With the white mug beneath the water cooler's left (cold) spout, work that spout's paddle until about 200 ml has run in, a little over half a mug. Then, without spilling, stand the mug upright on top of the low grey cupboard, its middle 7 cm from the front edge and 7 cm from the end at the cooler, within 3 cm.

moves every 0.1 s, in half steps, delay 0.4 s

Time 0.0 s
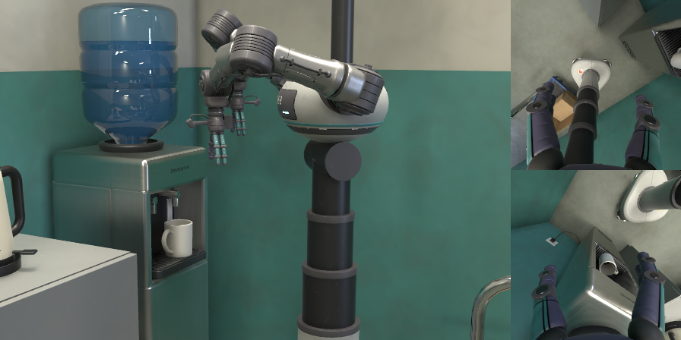C510 R485561768500600500528500404083t500450596i508549597m492549597e476491720 L475565655500600500472500596083t500550596i508451597m492451597e497505606

hold
R500504500 L500504500
R500518500e500518500 L500518500e500518500
R500534500e500536500 L500534500e500534500
R500544500e500544500 L502544500e500544500
R500552500e500546504 L502552500e498548500
R502548500e500544504 L500548500e498546500
R502540500e500540500 L500540500e500540500
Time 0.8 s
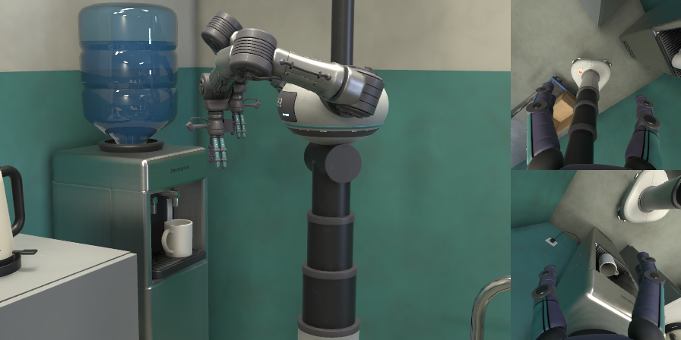C510 R485564768500600500528500404083t500450596i508549597m492549597e476492720 L475568655500600500472500596083t500550596i508451597m492451597e496506607

R500538500e500540498 L500538500e500538500
R500534500e500540496 L500536500e502538498
R500524500e503534494 L500524500e502532498
hold
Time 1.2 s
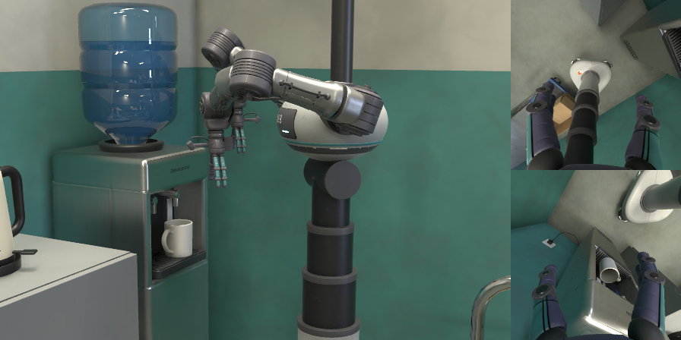C510 R485575768500600500528500404083t500450596i508549597m492549597e476502721 L475579655500600500472500596083t500550596i508451597m492451597e496516607

hold
hold
hold
hold
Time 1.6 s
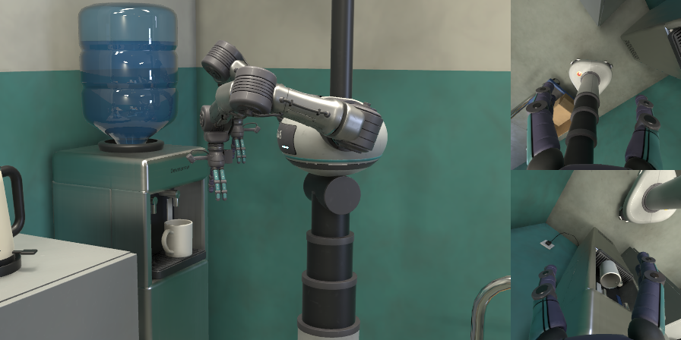C510 R485581768500600500528500404083t500450596i508549597m492549597e476510720 L475585655500600500472500596083t500550596i508451597m492451597e496525607

R499512492494504501500 L505500489
R496526485485510504500 L509500475
R491542475473518507500 L513500459
R486558466465524510500 L516500446
R483576456455532509500 L517500440
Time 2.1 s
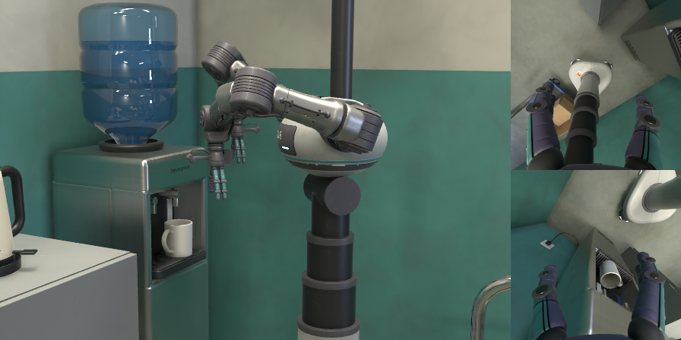C510 R485581768500600500528500404083t500450596i508549597m492549597e477511720 L475585655500600500472500596083t500550596i508451597m492451597e497525607

R482588448447538508500 L517500440
R482590446443542507500 L514500453
R484588446441544503500 L510500469
R488580448442546497500 L506500485
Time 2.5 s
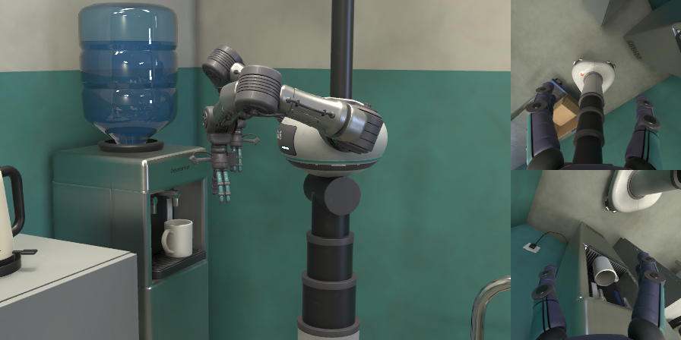C510 R483590762494598482517483403083t500450596i508549597m492549597e476514727 L478585646500600500471500596083t500550596i508451597m492451597e500524599

R492572451445548491500
R495558455447548486500
R498546462448548482500e546564552
R500532470450548480500
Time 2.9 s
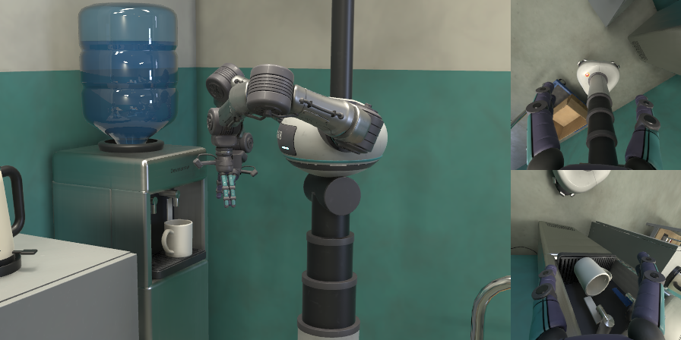C510 R479609750479582447489444418083t500450596i508549597m492549597e478527744 L481585636500600500472500596083t500550596i508451597m492451597e505523590

R501520476450548478500
R502510482450550478500
R501504488454554480500
R499498490455556485500
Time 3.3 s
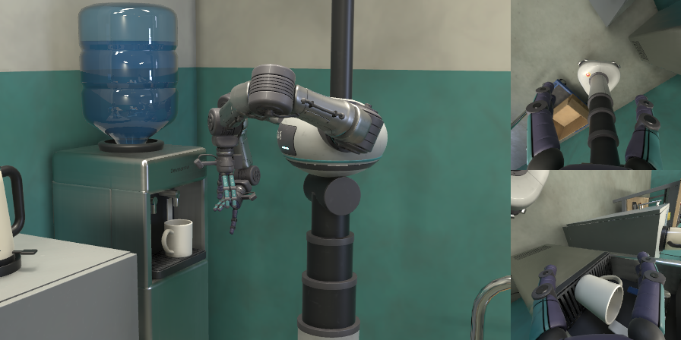C510 R477622740462559428458420456083t500450596i508549597m492549597e487543756 L481585636500600500472500596083t500550596i508451597m492451597e505523589

R495498491455558487500
R493498493457560491500
R491500495458560495500
R489502495460562497500
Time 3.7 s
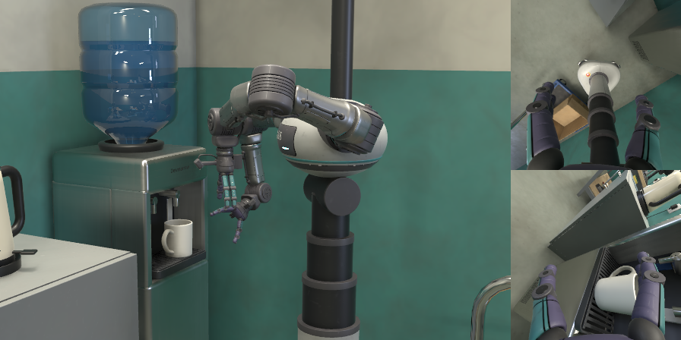C510 R477625736442540429438422507083t500450596i508549597m492549597e496553762 L481585636500600500472500596083t500550596i508451597m492451597e505523589

R489504495462562498500
R485506494464564500500
R483508492464564502500
R481512492463564504500
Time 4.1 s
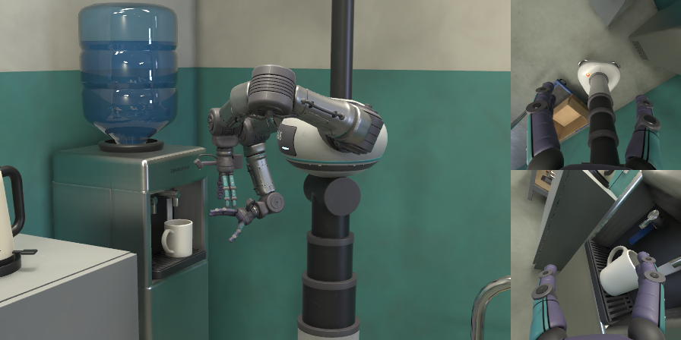C510 R475624735417524451448437557083t500450596i508549597m492549597e496560760 L481585636500600500472500596083t500550596i508451597m492451597e505523589

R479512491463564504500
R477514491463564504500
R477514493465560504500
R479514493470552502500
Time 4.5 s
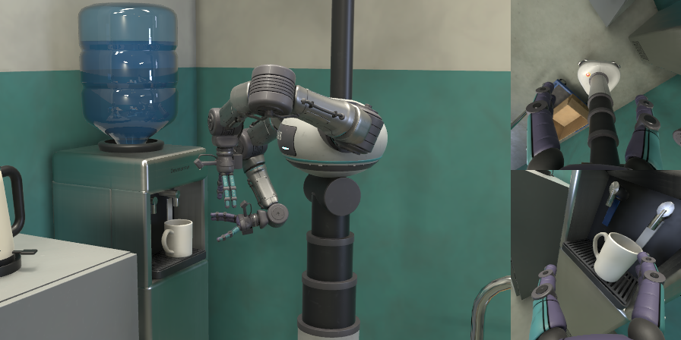C510 R471625734402516490484459590083t500450596i508549597m492549597e493569755 L481585636500600500472500596083t500550596i508451597m492451597e505523589

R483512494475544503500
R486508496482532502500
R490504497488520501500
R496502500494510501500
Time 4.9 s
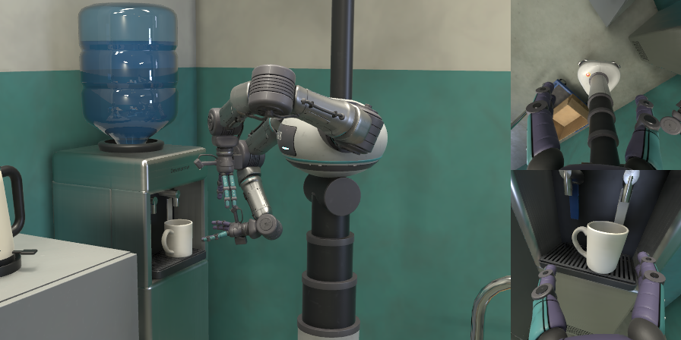C510 R466628733407516532530485594083t500450596i508549597m492549597e492577748 L481585636500600500472500596083t500550596i508451597m492451597e505523589

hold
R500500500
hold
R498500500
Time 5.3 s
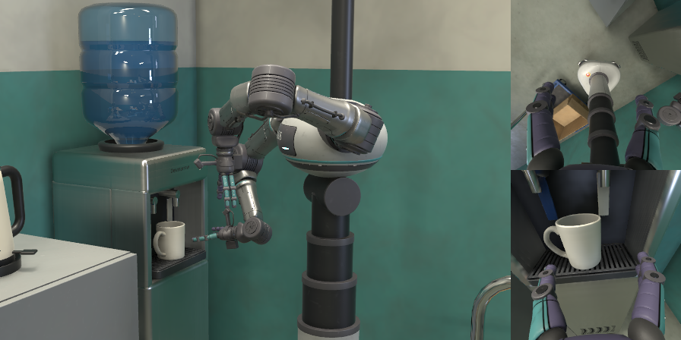C510 R464631732417521552553499585083t500450596i508549597m492549597e490579745 L481585636500600500472500596083t500550596i508451597m492451597e505523589

R488500499
R472502497
R454504497
R442506499
R443506509502498498500
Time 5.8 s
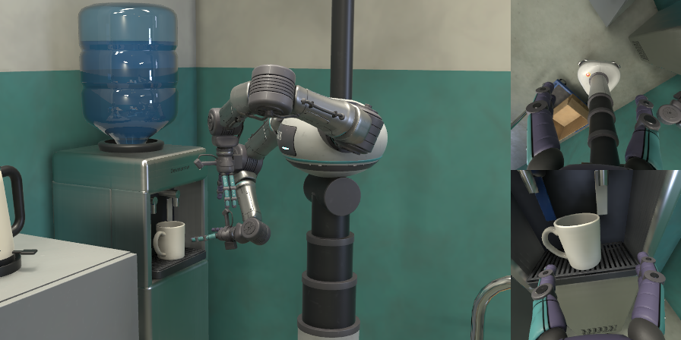C510 R463631732418521553554500584083t500450596i508549597m492549597e490579745 L481585636500600500472500596083t500550596i508451597m492451597e505523589

R447504522
R448500530500500500500
R452500531
R461500526
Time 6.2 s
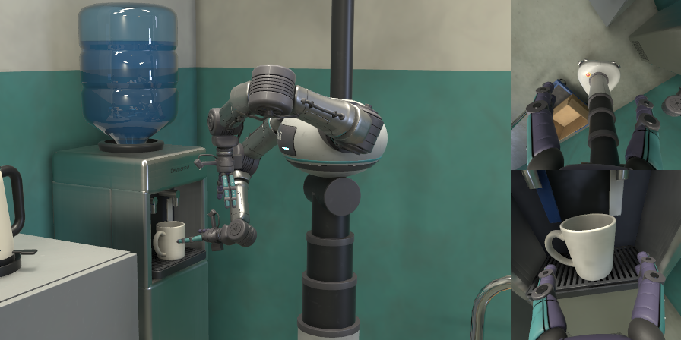C510 R452632732418521553554500584083t500450596i508549597m492549597e488579743 L481585636500600500472500596083t500550596i508451597m492451597e505523589

R472500519
R485500508
hold
hold
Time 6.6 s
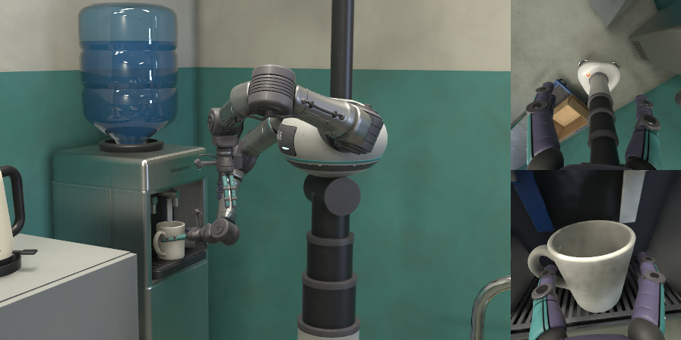C510 R441632739417521552553499584083t500450596i508549597m492549597e486576743 L481585636500600500472500596083t500550596i508451597m492451597e505523589

hold
Rt500504500i500497500m500497500
Rt500505500i500495500m500495500
Rt500505500
Rt500504500i500496500m500496500
Rt500504500i500496500m500496500
Rt500502500i500496500m500496500
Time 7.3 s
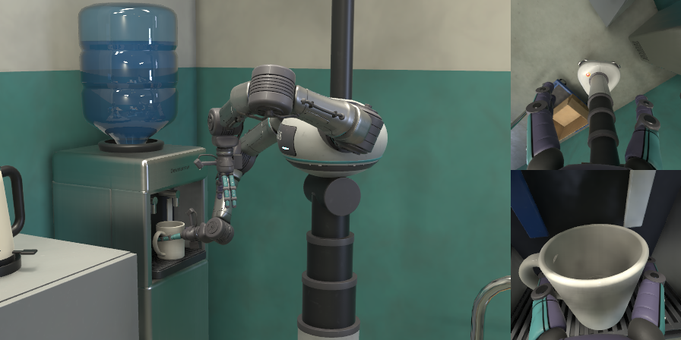C510 R439633740417521552554499584083t500451596i508548597m492548597e485576743 L481585636500600500472500596083t500550596i508451597m492451597e505523589

Rt500504502i500496501m500496501
Rt500519502i500486502m500486502
Rt500533499i500476501m500476501
Rt500537497i500472500m500472500
Rt500536495i500470499m500470499
hold
Rm500469499
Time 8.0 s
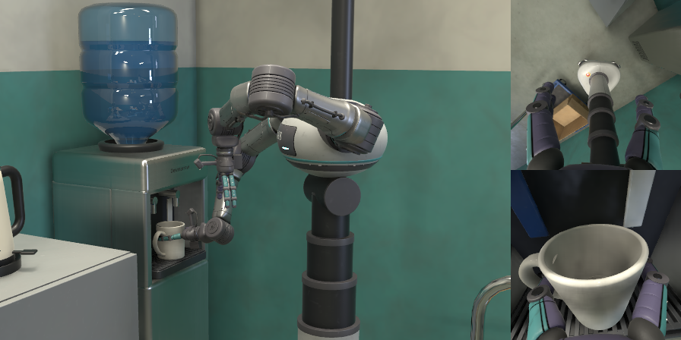C510 R439633740417521552553499585073t500457597i508541597m492542597e485576743 L481585636500600500472500596083t500550596i508451597m492451597e505523589

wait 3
R506498499e507502505
R513494493500498500500
R514490488500490500500
R506488485500476500500
R498488486500468500500
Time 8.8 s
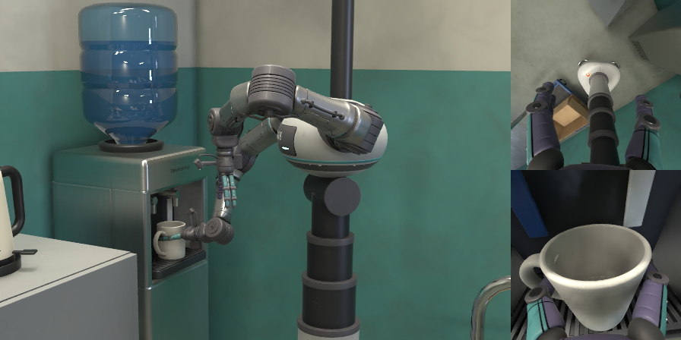C510 R439633740417521552553499585071t500459596i508542597m492542597e485576743 L481585636500600500472500596083t500550596i508451597m492451597e505523589

R492490485500464500500
R490492483500464500500
R488496478500464500500
R486498478500464500500
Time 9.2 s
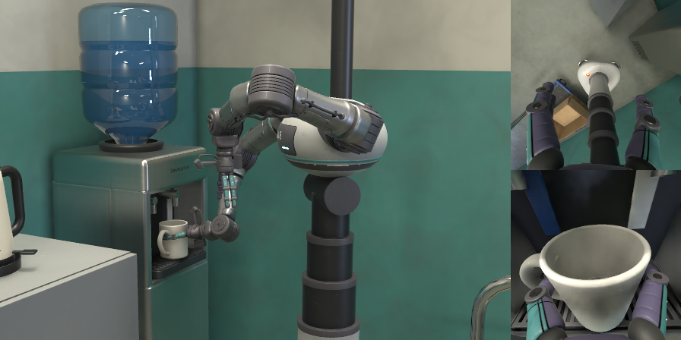C510 R440631737410521539540499592071t500459596i508542597m492542597e487573746 L481585636500600500472500596083t500550596i508451597m492451597e505523589

R486500478500464500500
R488498480498468500500
R491498487500476500500
R495498491500484500500
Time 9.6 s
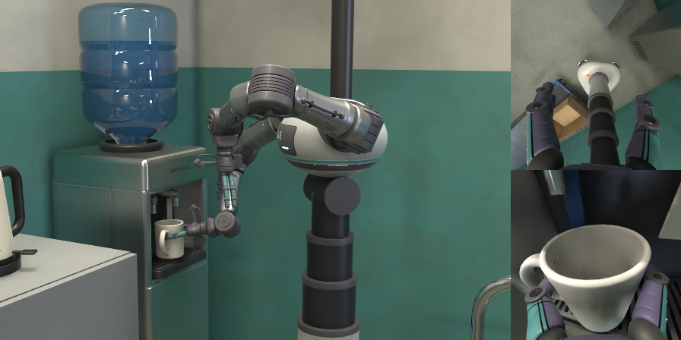C510 R438630732404521517517499599071t500459596i508542597m492542597e487571748 L481585636500600500472500596083t500550596i508451597m492451597e505523589

hold
hold
hold
R492498503
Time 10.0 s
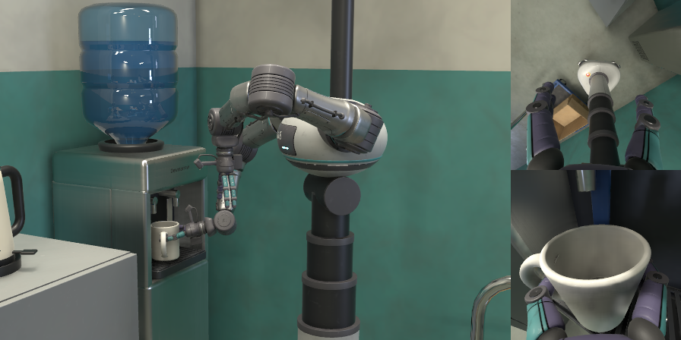C510 R436630728402521496495499600071t500459596i508541597m492542597e487569749 L481585636500600500472500596083t500550596i508451597m492451597e505523589

R483498508
R478498512
R476498515
R474498515
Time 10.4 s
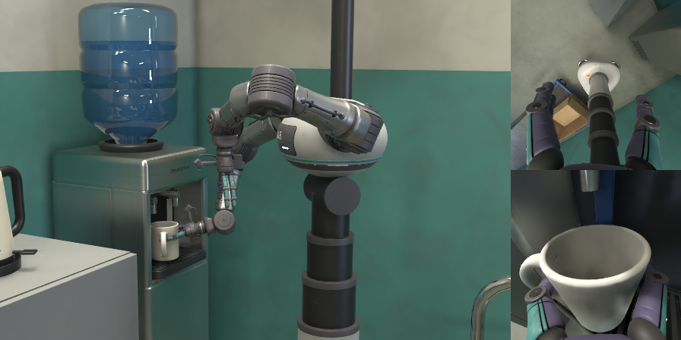C510 R435630728402521494494500600071t500459596i508541597m492542597e487569749 L481585636500600500472500596083t500550596i508451597m492451597e505523589

R476498513
R485496508i500472499m500471498
hold
Ri500474500m500473499
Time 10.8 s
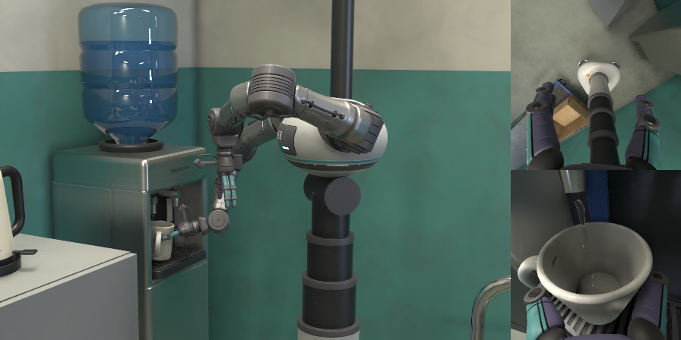C510 R431630731402521494494500600071t500458596i508540597m492541597e486569749 L481585636500600500472500596083t500550596i508451597m492451597e505523589

hold
hold
hold
hold
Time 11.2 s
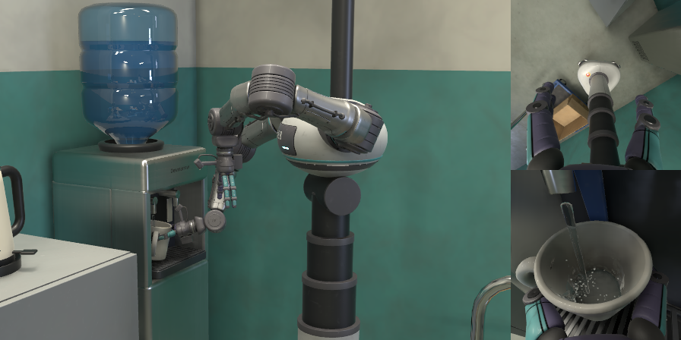C510 R429630732402521494493499600071t500457595i508539597m492540597e486569748 L481585636500600500472500596083t500550596i508451597m492451597e505523589

hold
hold
hold
hold
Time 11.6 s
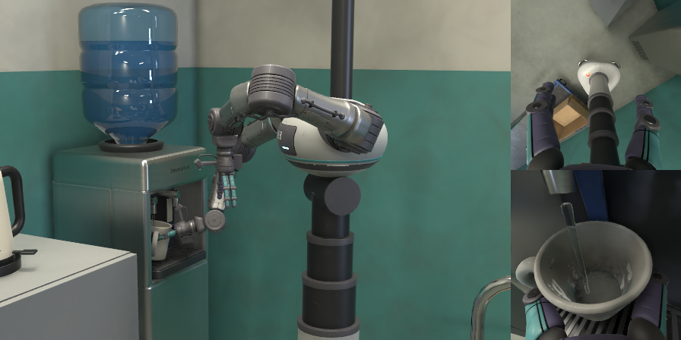C510 R429630732402521494493499600071t500457595i508539597m492540597e486569748 L481585636500600500472500596083t500550596i508451597m492451597e505523589

hold
hold
hold
hold
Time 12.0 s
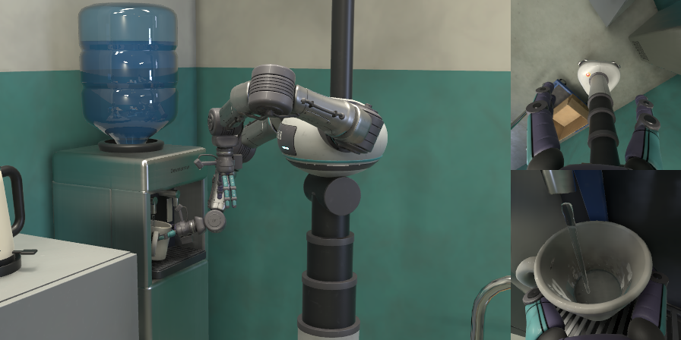C510 R429630732402521494493499600071t500457595i508539597m492540597e486569748 L481585636500600500472500596083t500550596i508451597m492451597e505523589

hold
hold
hold
hold
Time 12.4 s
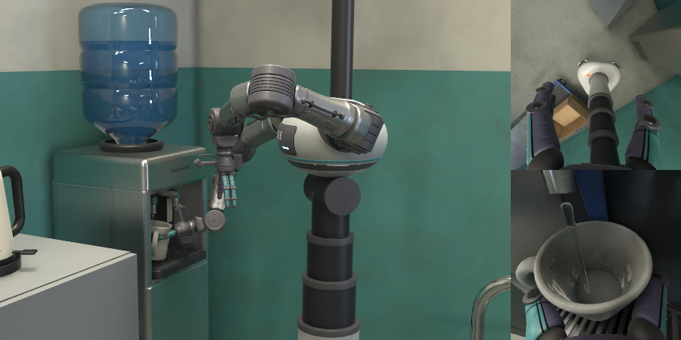C510 R429630732402521494493499600071t500457595i508539597m492540597e486569748 L481585636500600500472500596083t500550596i508451597m492451597e505523589

hold
hold
hold
hold
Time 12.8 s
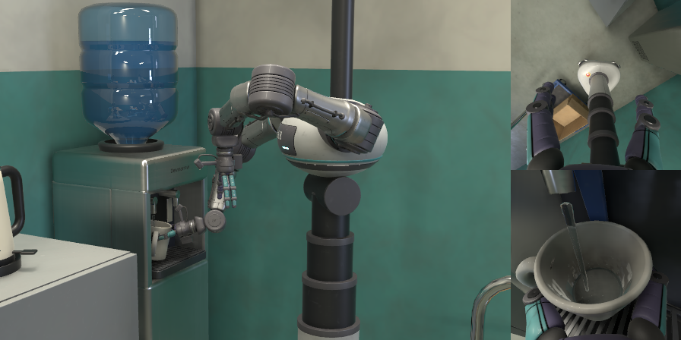C510 R429630732402521494493499600071t500457595i508539597m492540597e486569748 L481585636500600500472500596083t500550596i508451597m492451597e505523589

hold
hold
hold
hold
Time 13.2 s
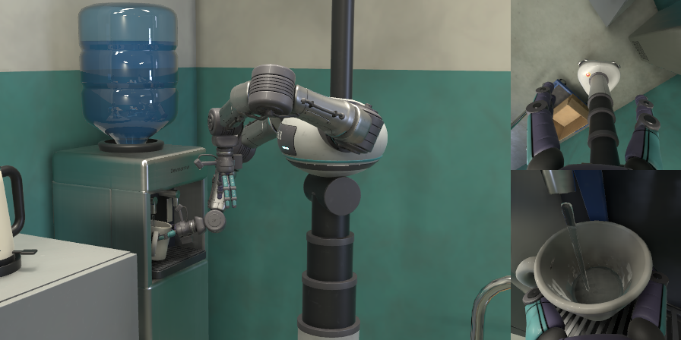C510 R429630732402521494493499600071t500457595i508539597m492540597e486569748 L481585636500600500472500596083t500550596i508451597m492451597e505523589

hold
hold
Rt500538496m500475499
hold
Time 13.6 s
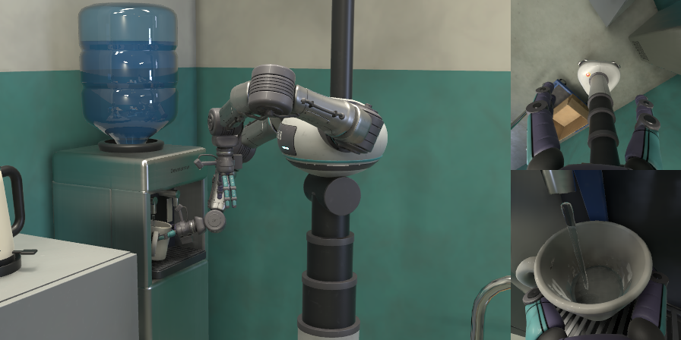C510 R429630732402521494493499600071t500457595i508539597m492540597e486569748 L481585636500600500472500596083t500550596i508451597m492451597e505523589

hold
hold
hold
hold
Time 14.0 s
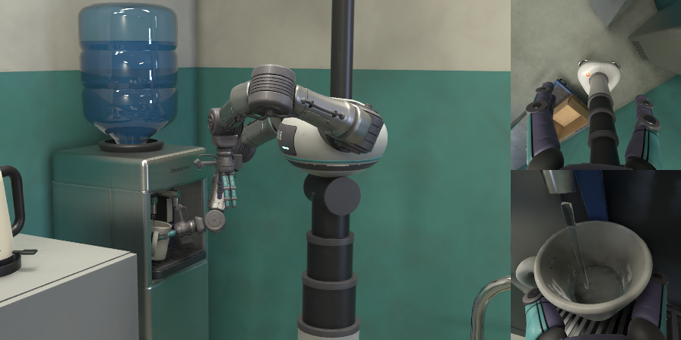C510 R429630732402521494493499600071t500457595i508539597m492540597e486569748 L481585636500600500472500596083t500550596i508451597m492451597e505523589

hold
hold
hold
hold
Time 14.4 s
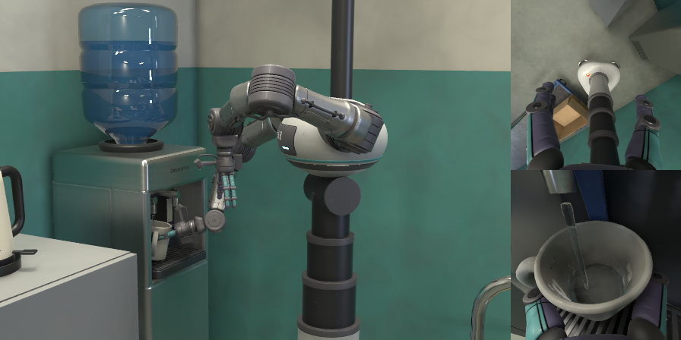C510 R429630732402521494493499600071t500457595i508539597m492540597e486569748 L481585636500600500472500596083t500550596i508451597m492451597e505523589

hold
hold
hold
hold
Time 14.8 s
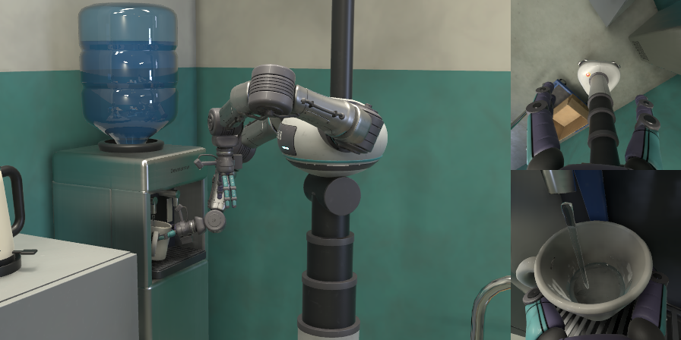C510 R429630732402521494493499600071t500457595i508539597m492540597e486569748 L481585636500600500472500596083t500550596i508451597m492451597e505523589

hold
hold
hold
hold
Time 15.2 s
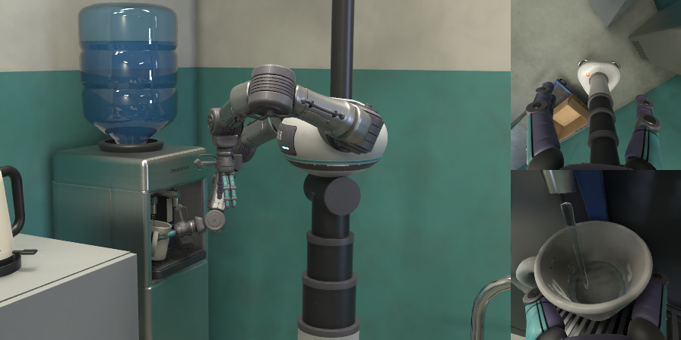C510 R429630732402521494493499600071t500457595i508539597m492540597e486569748 L481585636500600500472500596083t500550596i508451597m492451597e505523589

hold
hold
hold
hold
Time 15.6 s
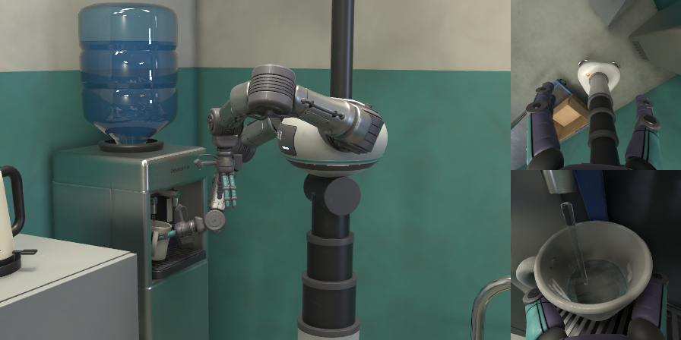C510 R429630732402521494493499600071t500457595i508539597m492540597e486569748 L481585636500600500472500596083t500550596i508451597m492451597e505523589

hold
hold
hold
hold
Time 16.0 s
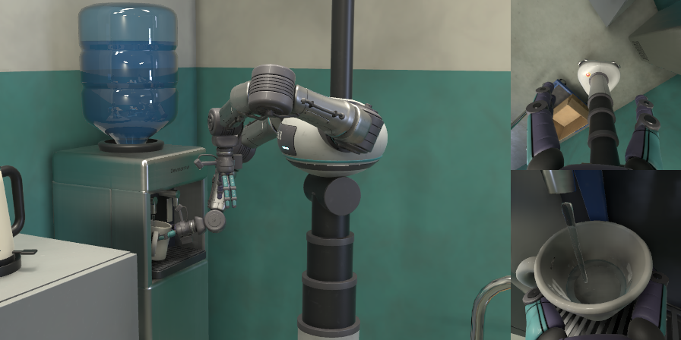C510 R429630732402521494493499600071t500457595i508539597m492540597e486569748 L481585636500600500472500596083t500550596i508451597m492451597e505523589

hold
hold
hold
hold
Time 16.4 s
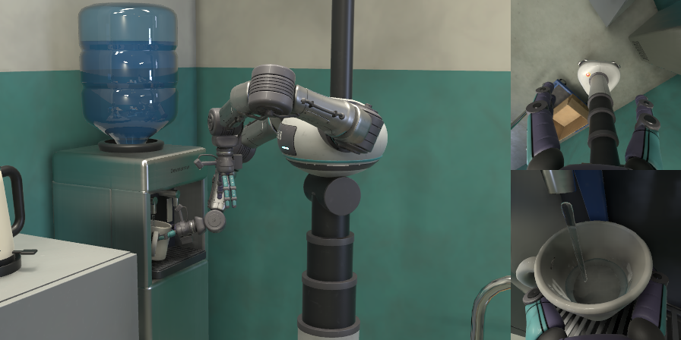C510 R429630732402521494493499600071t500457595i508539597m492540597e486569748 L481585636500600500472500596083t500550596i508451597m492451597e505523589

hold
hold
hold
hold
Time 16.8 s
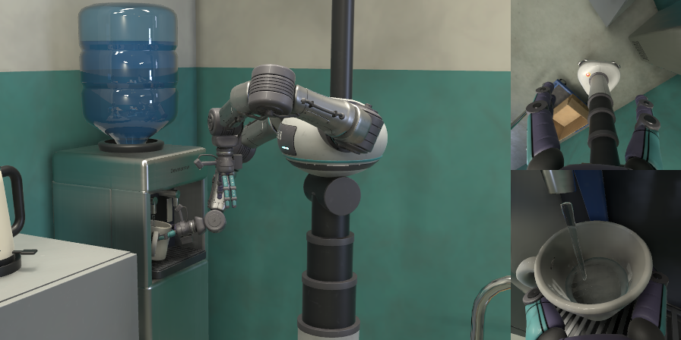C510 R429630732402521494493499600071t500457595i508539597m492540597e486569748 L481585636500600500472500596083t500550596i508451597m492451597e505523589

hold
hold
hold
hold
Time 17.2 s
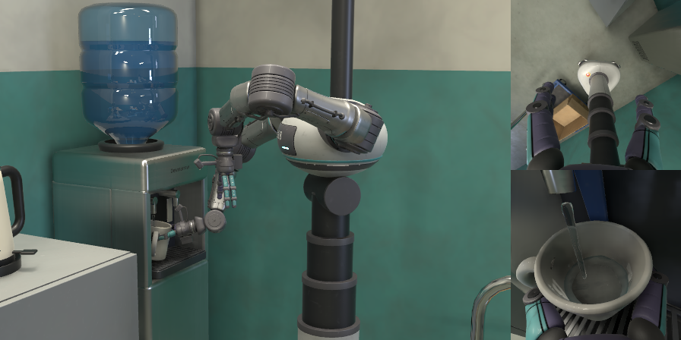C510 R429630732402521494493499600071t500457595i508539597m492540597e486569748 L481585636500600500472500596083t500550596i508451597m492451597e505523589

hold
hold
hold
R498496502
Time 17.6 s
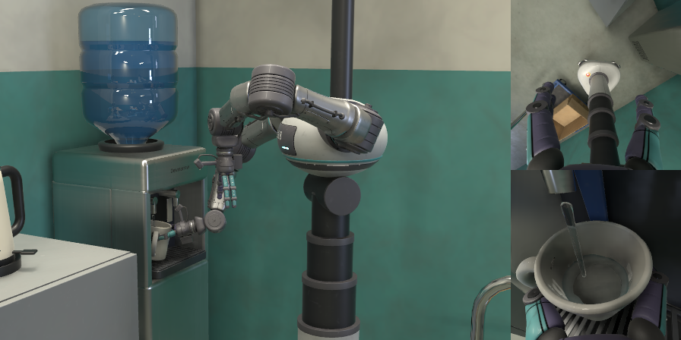C510 R429630732402521494493499600071t500457595i508539597m492540597e486569748 L481585636500600500472500596083t500550596i508451597m492451597e505523589

R504496498
R513496493
R519496490
R524496487
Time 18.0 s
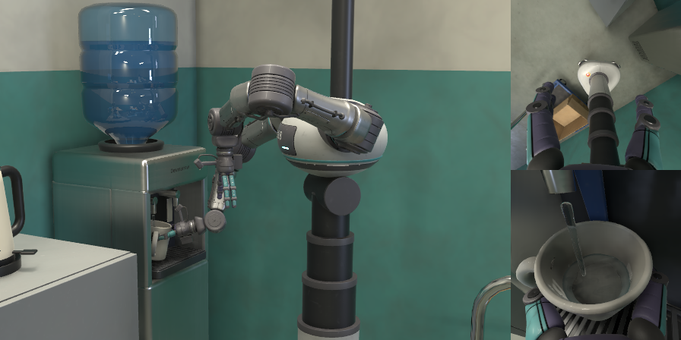C510 R429630732402521494493499600071t500457595i508539597m492540597e486569748 L481585636500600500472500596083t500550596i508451597m492451597e505523589

R528496485
R532496482
R545492475t500538496i500472499
R558490467e513504510
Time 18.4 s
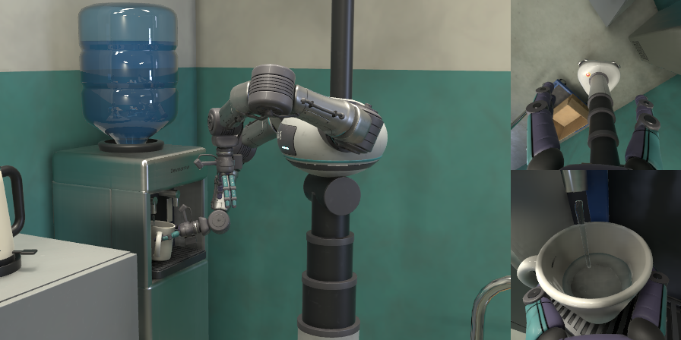C510 R433630729402521494494499600071t500458596i508540597m492541597e486569749 L481585636500600500472500596083t500550596i508451597m492451597e505523589

R570484456e513510506
R571478444500498500500e508512499
R546466433500494500500
R515452425500492500500
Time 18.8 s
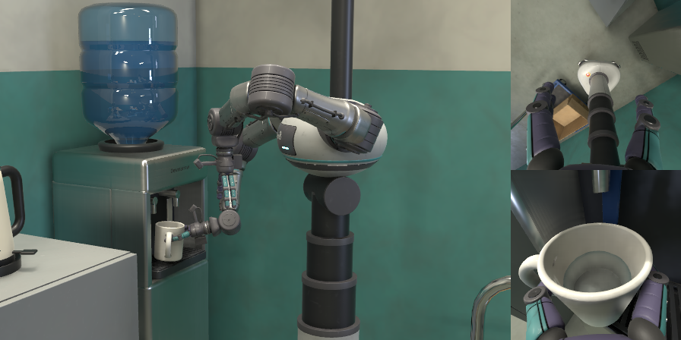C510 R441629725402521494494500600071t500459596i508541597m492541597e487569749 L481585636500600500472500596083t500550596i508451597m492451597e505523589

R485444422500492500500
R467440422500490500500
R461438421500488500500
R461438421500488498500
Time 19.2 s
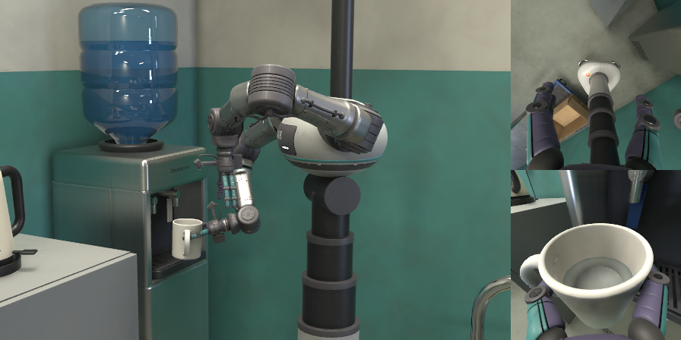C510 R452623712403521492491499600071t500459596i508541597m492542597e489571750 L481585636500600500472500596083t500550596i508451597m492451597e505523589

R461438423498490498500
R461438423498490500500
R457440422500490500500
R453446422500488500500
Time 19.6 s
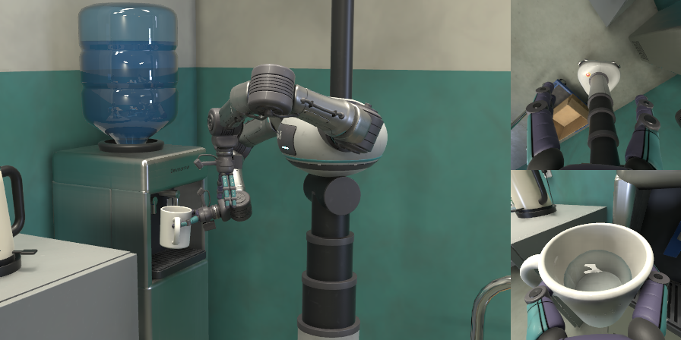C510 R446611695404522484484499599071t500459596i508541597m492542597e483568746 L481585636500600500472500596083t500550596i508451597m492451597e505523589

R447458421500488500500e472486450
R441470421500490498500e474492445
R435482422500490498500
R429492423500490500500t500536495i500470499
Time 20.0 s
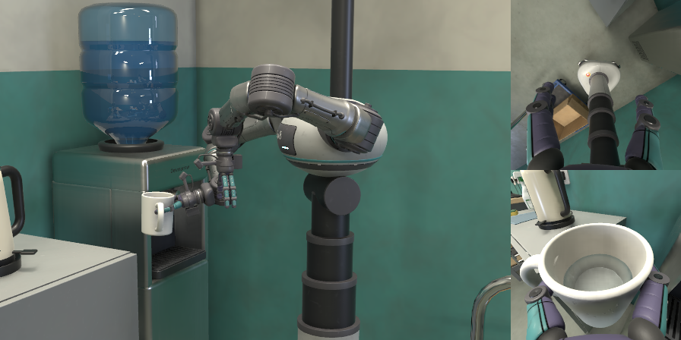C510 R436598677405523477476500597071t500459596i508541597m492542597e475563738 L481585636500600500472500596083t500550596i508451597m492451597e505523589

R426498427500490500500
R426500429500490498500
R431504433500492498500
R441508441500492500500
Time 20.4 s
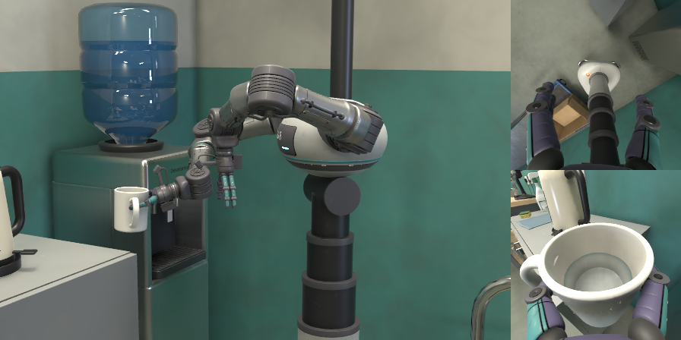C510 R423593660408524469468500595071t500459596i508541597m492542597e469560725 L481585636500600500472500596083t500550596i508451597m492451597e505523589

R459518459
R477528477500498500500
R489530491500498500500
R496524498
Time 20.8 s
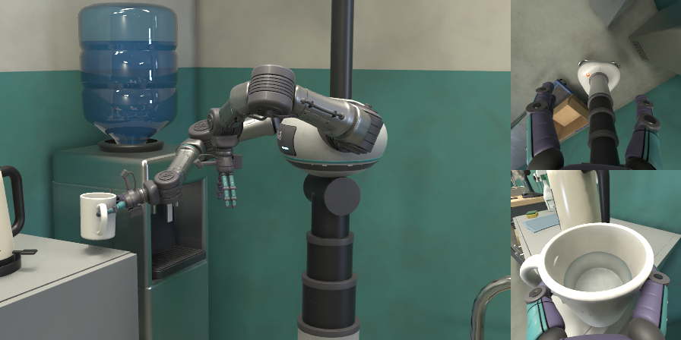C510 R407594644410524463462500593071t500459596i508541597m492542597e467560708 L481585636500600500472500596083t500550596i508451597m492451597e505523589

R500512500
R502504502
hold
hold
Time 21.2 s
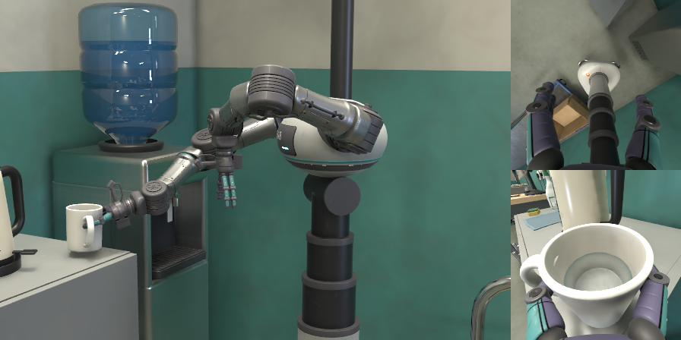C510 R402599639411524461460500592071t500459596i508541597m492542597e470564697 L481585636500600500472500596083t500550596i508451597m492451597e505523589

hold
hold
hold
R502496500
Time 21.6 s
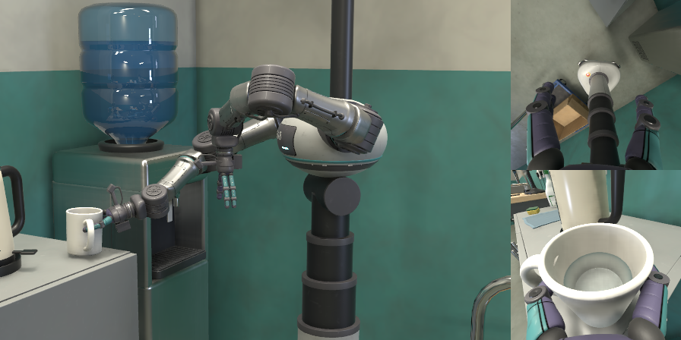C510 R402601639411524461460500592071t500459596i508541597m492542597e471566696 L481585636500600500472500596083t500550596i508451597m492451597e505523589

hold
hold
hold
R500498500502500498500
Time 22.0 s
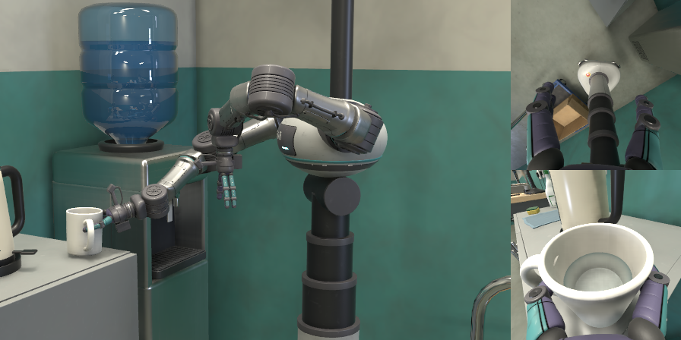C510 R402601639411524461460500592071t500459596i508541597m492542597e471566696 L481585636500600500472500596083t500550596i508451597m492451597e505523589

R500504500505500495500
R502508500505500495500
R502508500502500496500
R502508500
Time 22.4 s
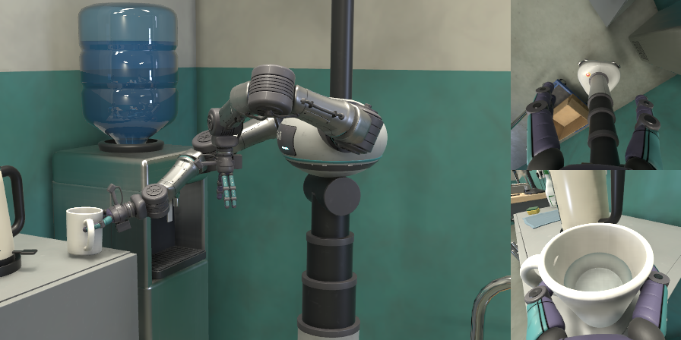C510 R402601639411525461460500592071t500459596i508541597m492542597e471566696 L481585636500600500472500596083t500550596i508451597m492451597e505523589

R502512500
R502496500
R502496500
hold
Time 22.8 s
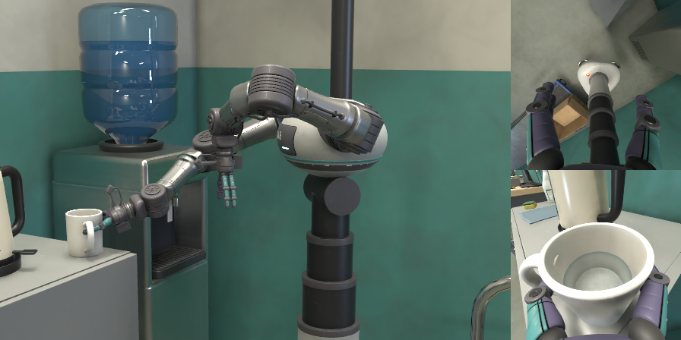C510 R402602640412528462460499592071t500460596i508541597m492542597e471565695 L481585636500600500472500596083t500550596i508451597m492451597e505523589

hold
hold
hold
R500500498t500519501i500484502m500486502
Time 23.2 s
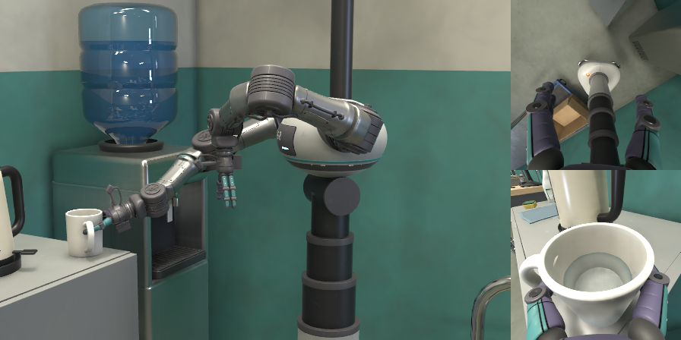C510 R402602640412529462460499592071t500460596i508541597m492542597e471565695 L481585636500600500472500596083t500550596i508451597m492451597e505523589

Rt500499500i500500501m500500501
Ri500501500m500501500
hold
Rt500500501i500499500m500499500
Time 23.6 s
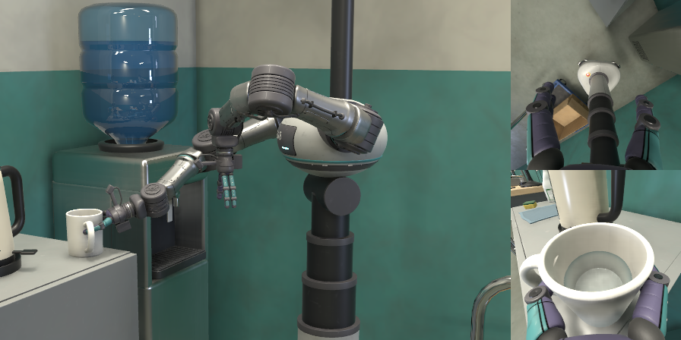C510 R402602640412529462460499592071t500459596i508541597m492542597e471565695 L481585636500600500472500596083t500550596i508451597m492451597e505523589

Rt500499500i500500501m500500501
Rt500495500i500503501m500504501
Rt500492499i500505500m500506500
Rt500494500i500505500m500504500
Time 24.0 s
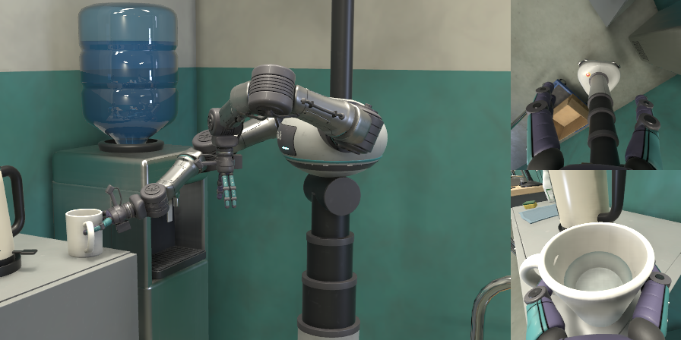C510 R402602639412529462460499592076t500457596i508544596m492545596e471565695 L481585636500600500472500596083t500550596i508451597m492451597e505523589

Rm500501500
hold
Rm500499500
Ri500497501
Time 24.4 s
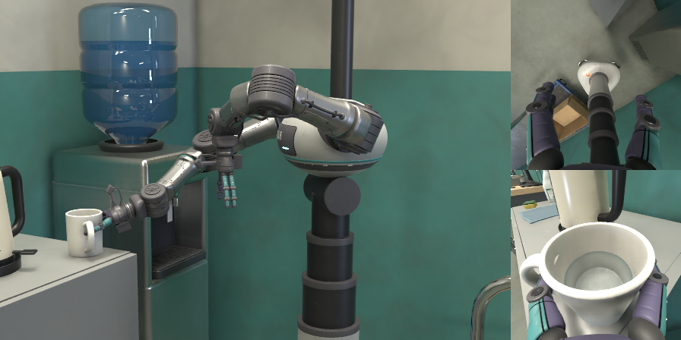C510 R402602639412529462460499592083t500451596i508549596m492550597e471565695 L481585636500600500472500596083t500550596i508451597m492451597e505523589

Ri500496502
R506498503
R515498506i500497501
R527498511i500496501
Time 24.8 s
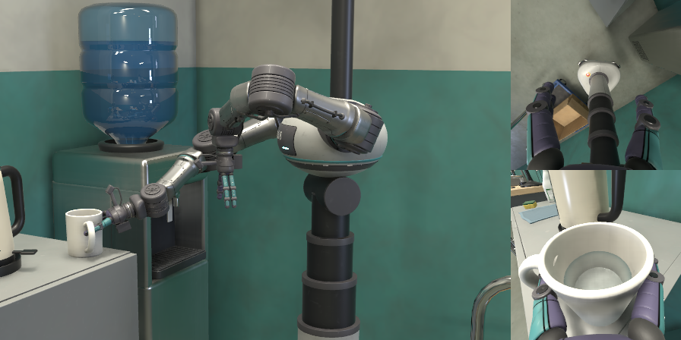C510 R402602639412529462460499592083t500449596i508553596m492549597e471565695 L481585636500600500472500596083t500550596i508451597m492451597e505523589

R540496517i500498500
R550490522
R555484527i500502499
R559480527
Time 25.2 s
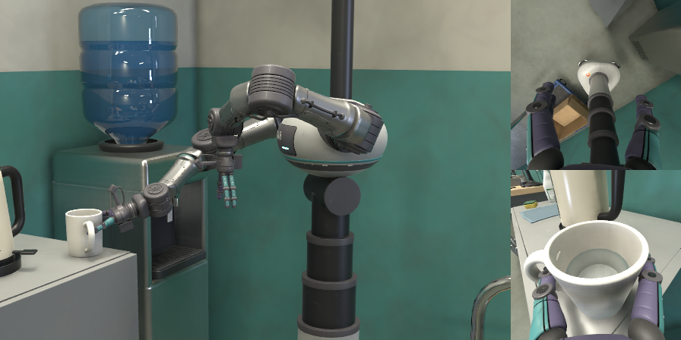C510 R404602640412529462460499592083t500449596i508549597m492549597e470565697 L481585636500600500472500596083t500550596i508451597m492451597e505523589

R557478525
R548480520
R535488512
R521492507
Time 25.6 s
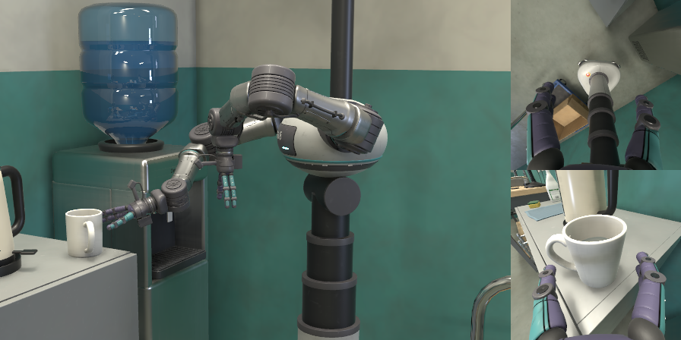C510 R415600645412529462460499592083t500450596i508549597m492549597e468562708 L481585636500600500472500596083t500550596i508451597m492451597e505523589

hold
hold
R500500500
hold
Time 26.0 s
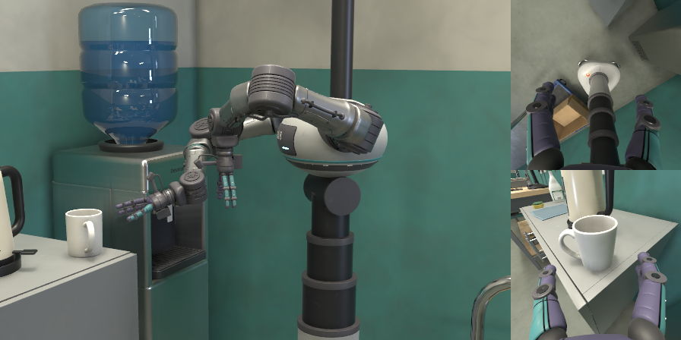C510 R424596649412529462460499592083t500450596i508549597m492549597e467560715 L481585636500600500472500596083t500550596i508451597m492451597e505523589

hold
hold
hold
R500500498
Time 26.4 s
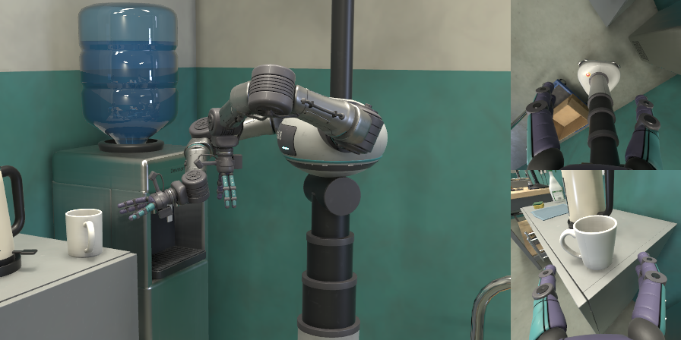C510 R425596649412529462460499592083t500450596i508549597m492549597e467560716 L481585636500600500472500596083t500550596i508451597m492451597e505523589

hold
R500500500
hold
hold
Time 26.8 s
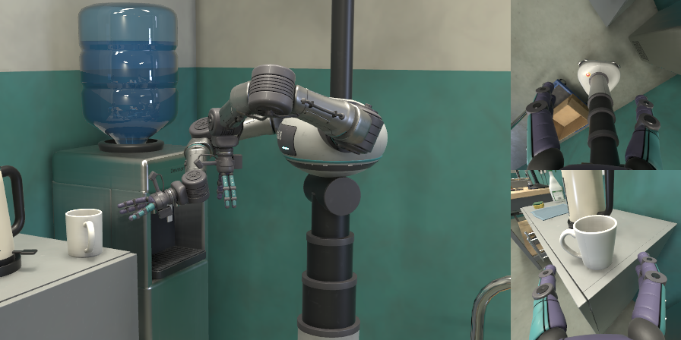C510 R425596649412529462460499592083t500450596i508549597m492549597e467560716 L481585636500600500472500596083t500550596i508451597m492451597e505523589

hold
hold
hold
hold
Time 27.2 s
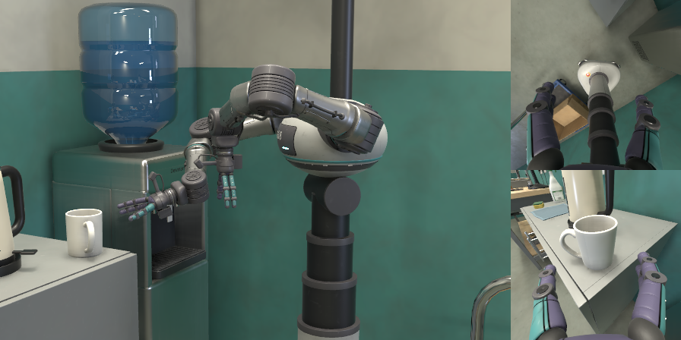C510 R425596649412529462460499592083t500450596i508549597m492549597e467560716 L481585636500600500472500596083t500550596i508451597m492451597e505523589

hold
hold
hold
hold
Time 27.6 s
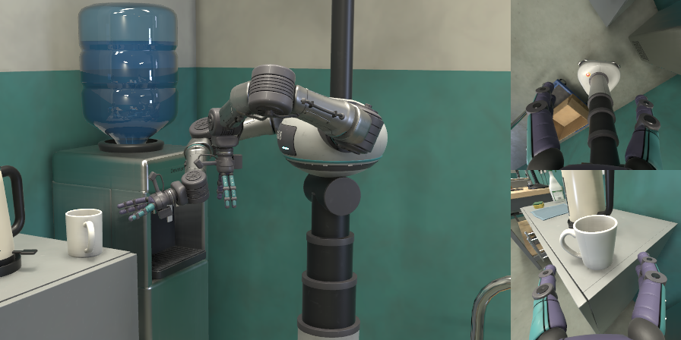C510 R425596649412529462460499592083t500450596i508549597m492549597e467560716 L481585636500600500472500596083t500550596i508451597m492451597e505523589

hold
hold
hold
hold
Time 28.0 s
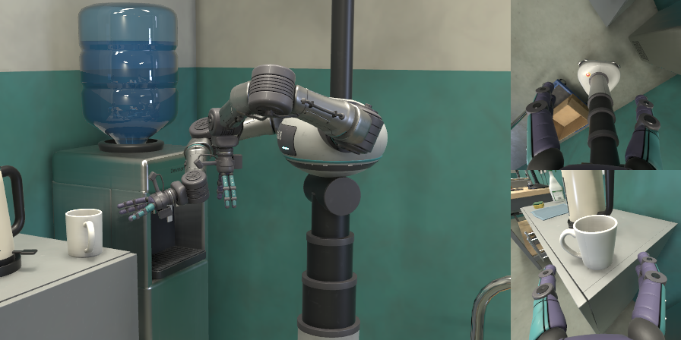C510 R425596649412529462460499592083t500450596i508549597m492549597e467560716 L481585636500600500472500596083t500550596i508451597m492451597e505523589

hold
hold
hold
hold
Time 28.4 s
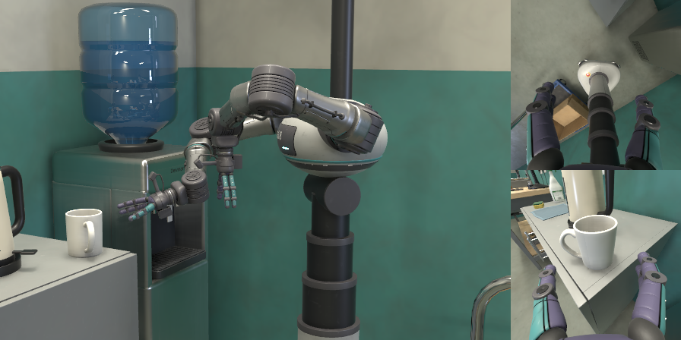C510 R425596649412529462460499592083t500450596i508549597m492549597e467560716 L481585636500600500472500596083t500550596i508451597m492451597e505523589

done
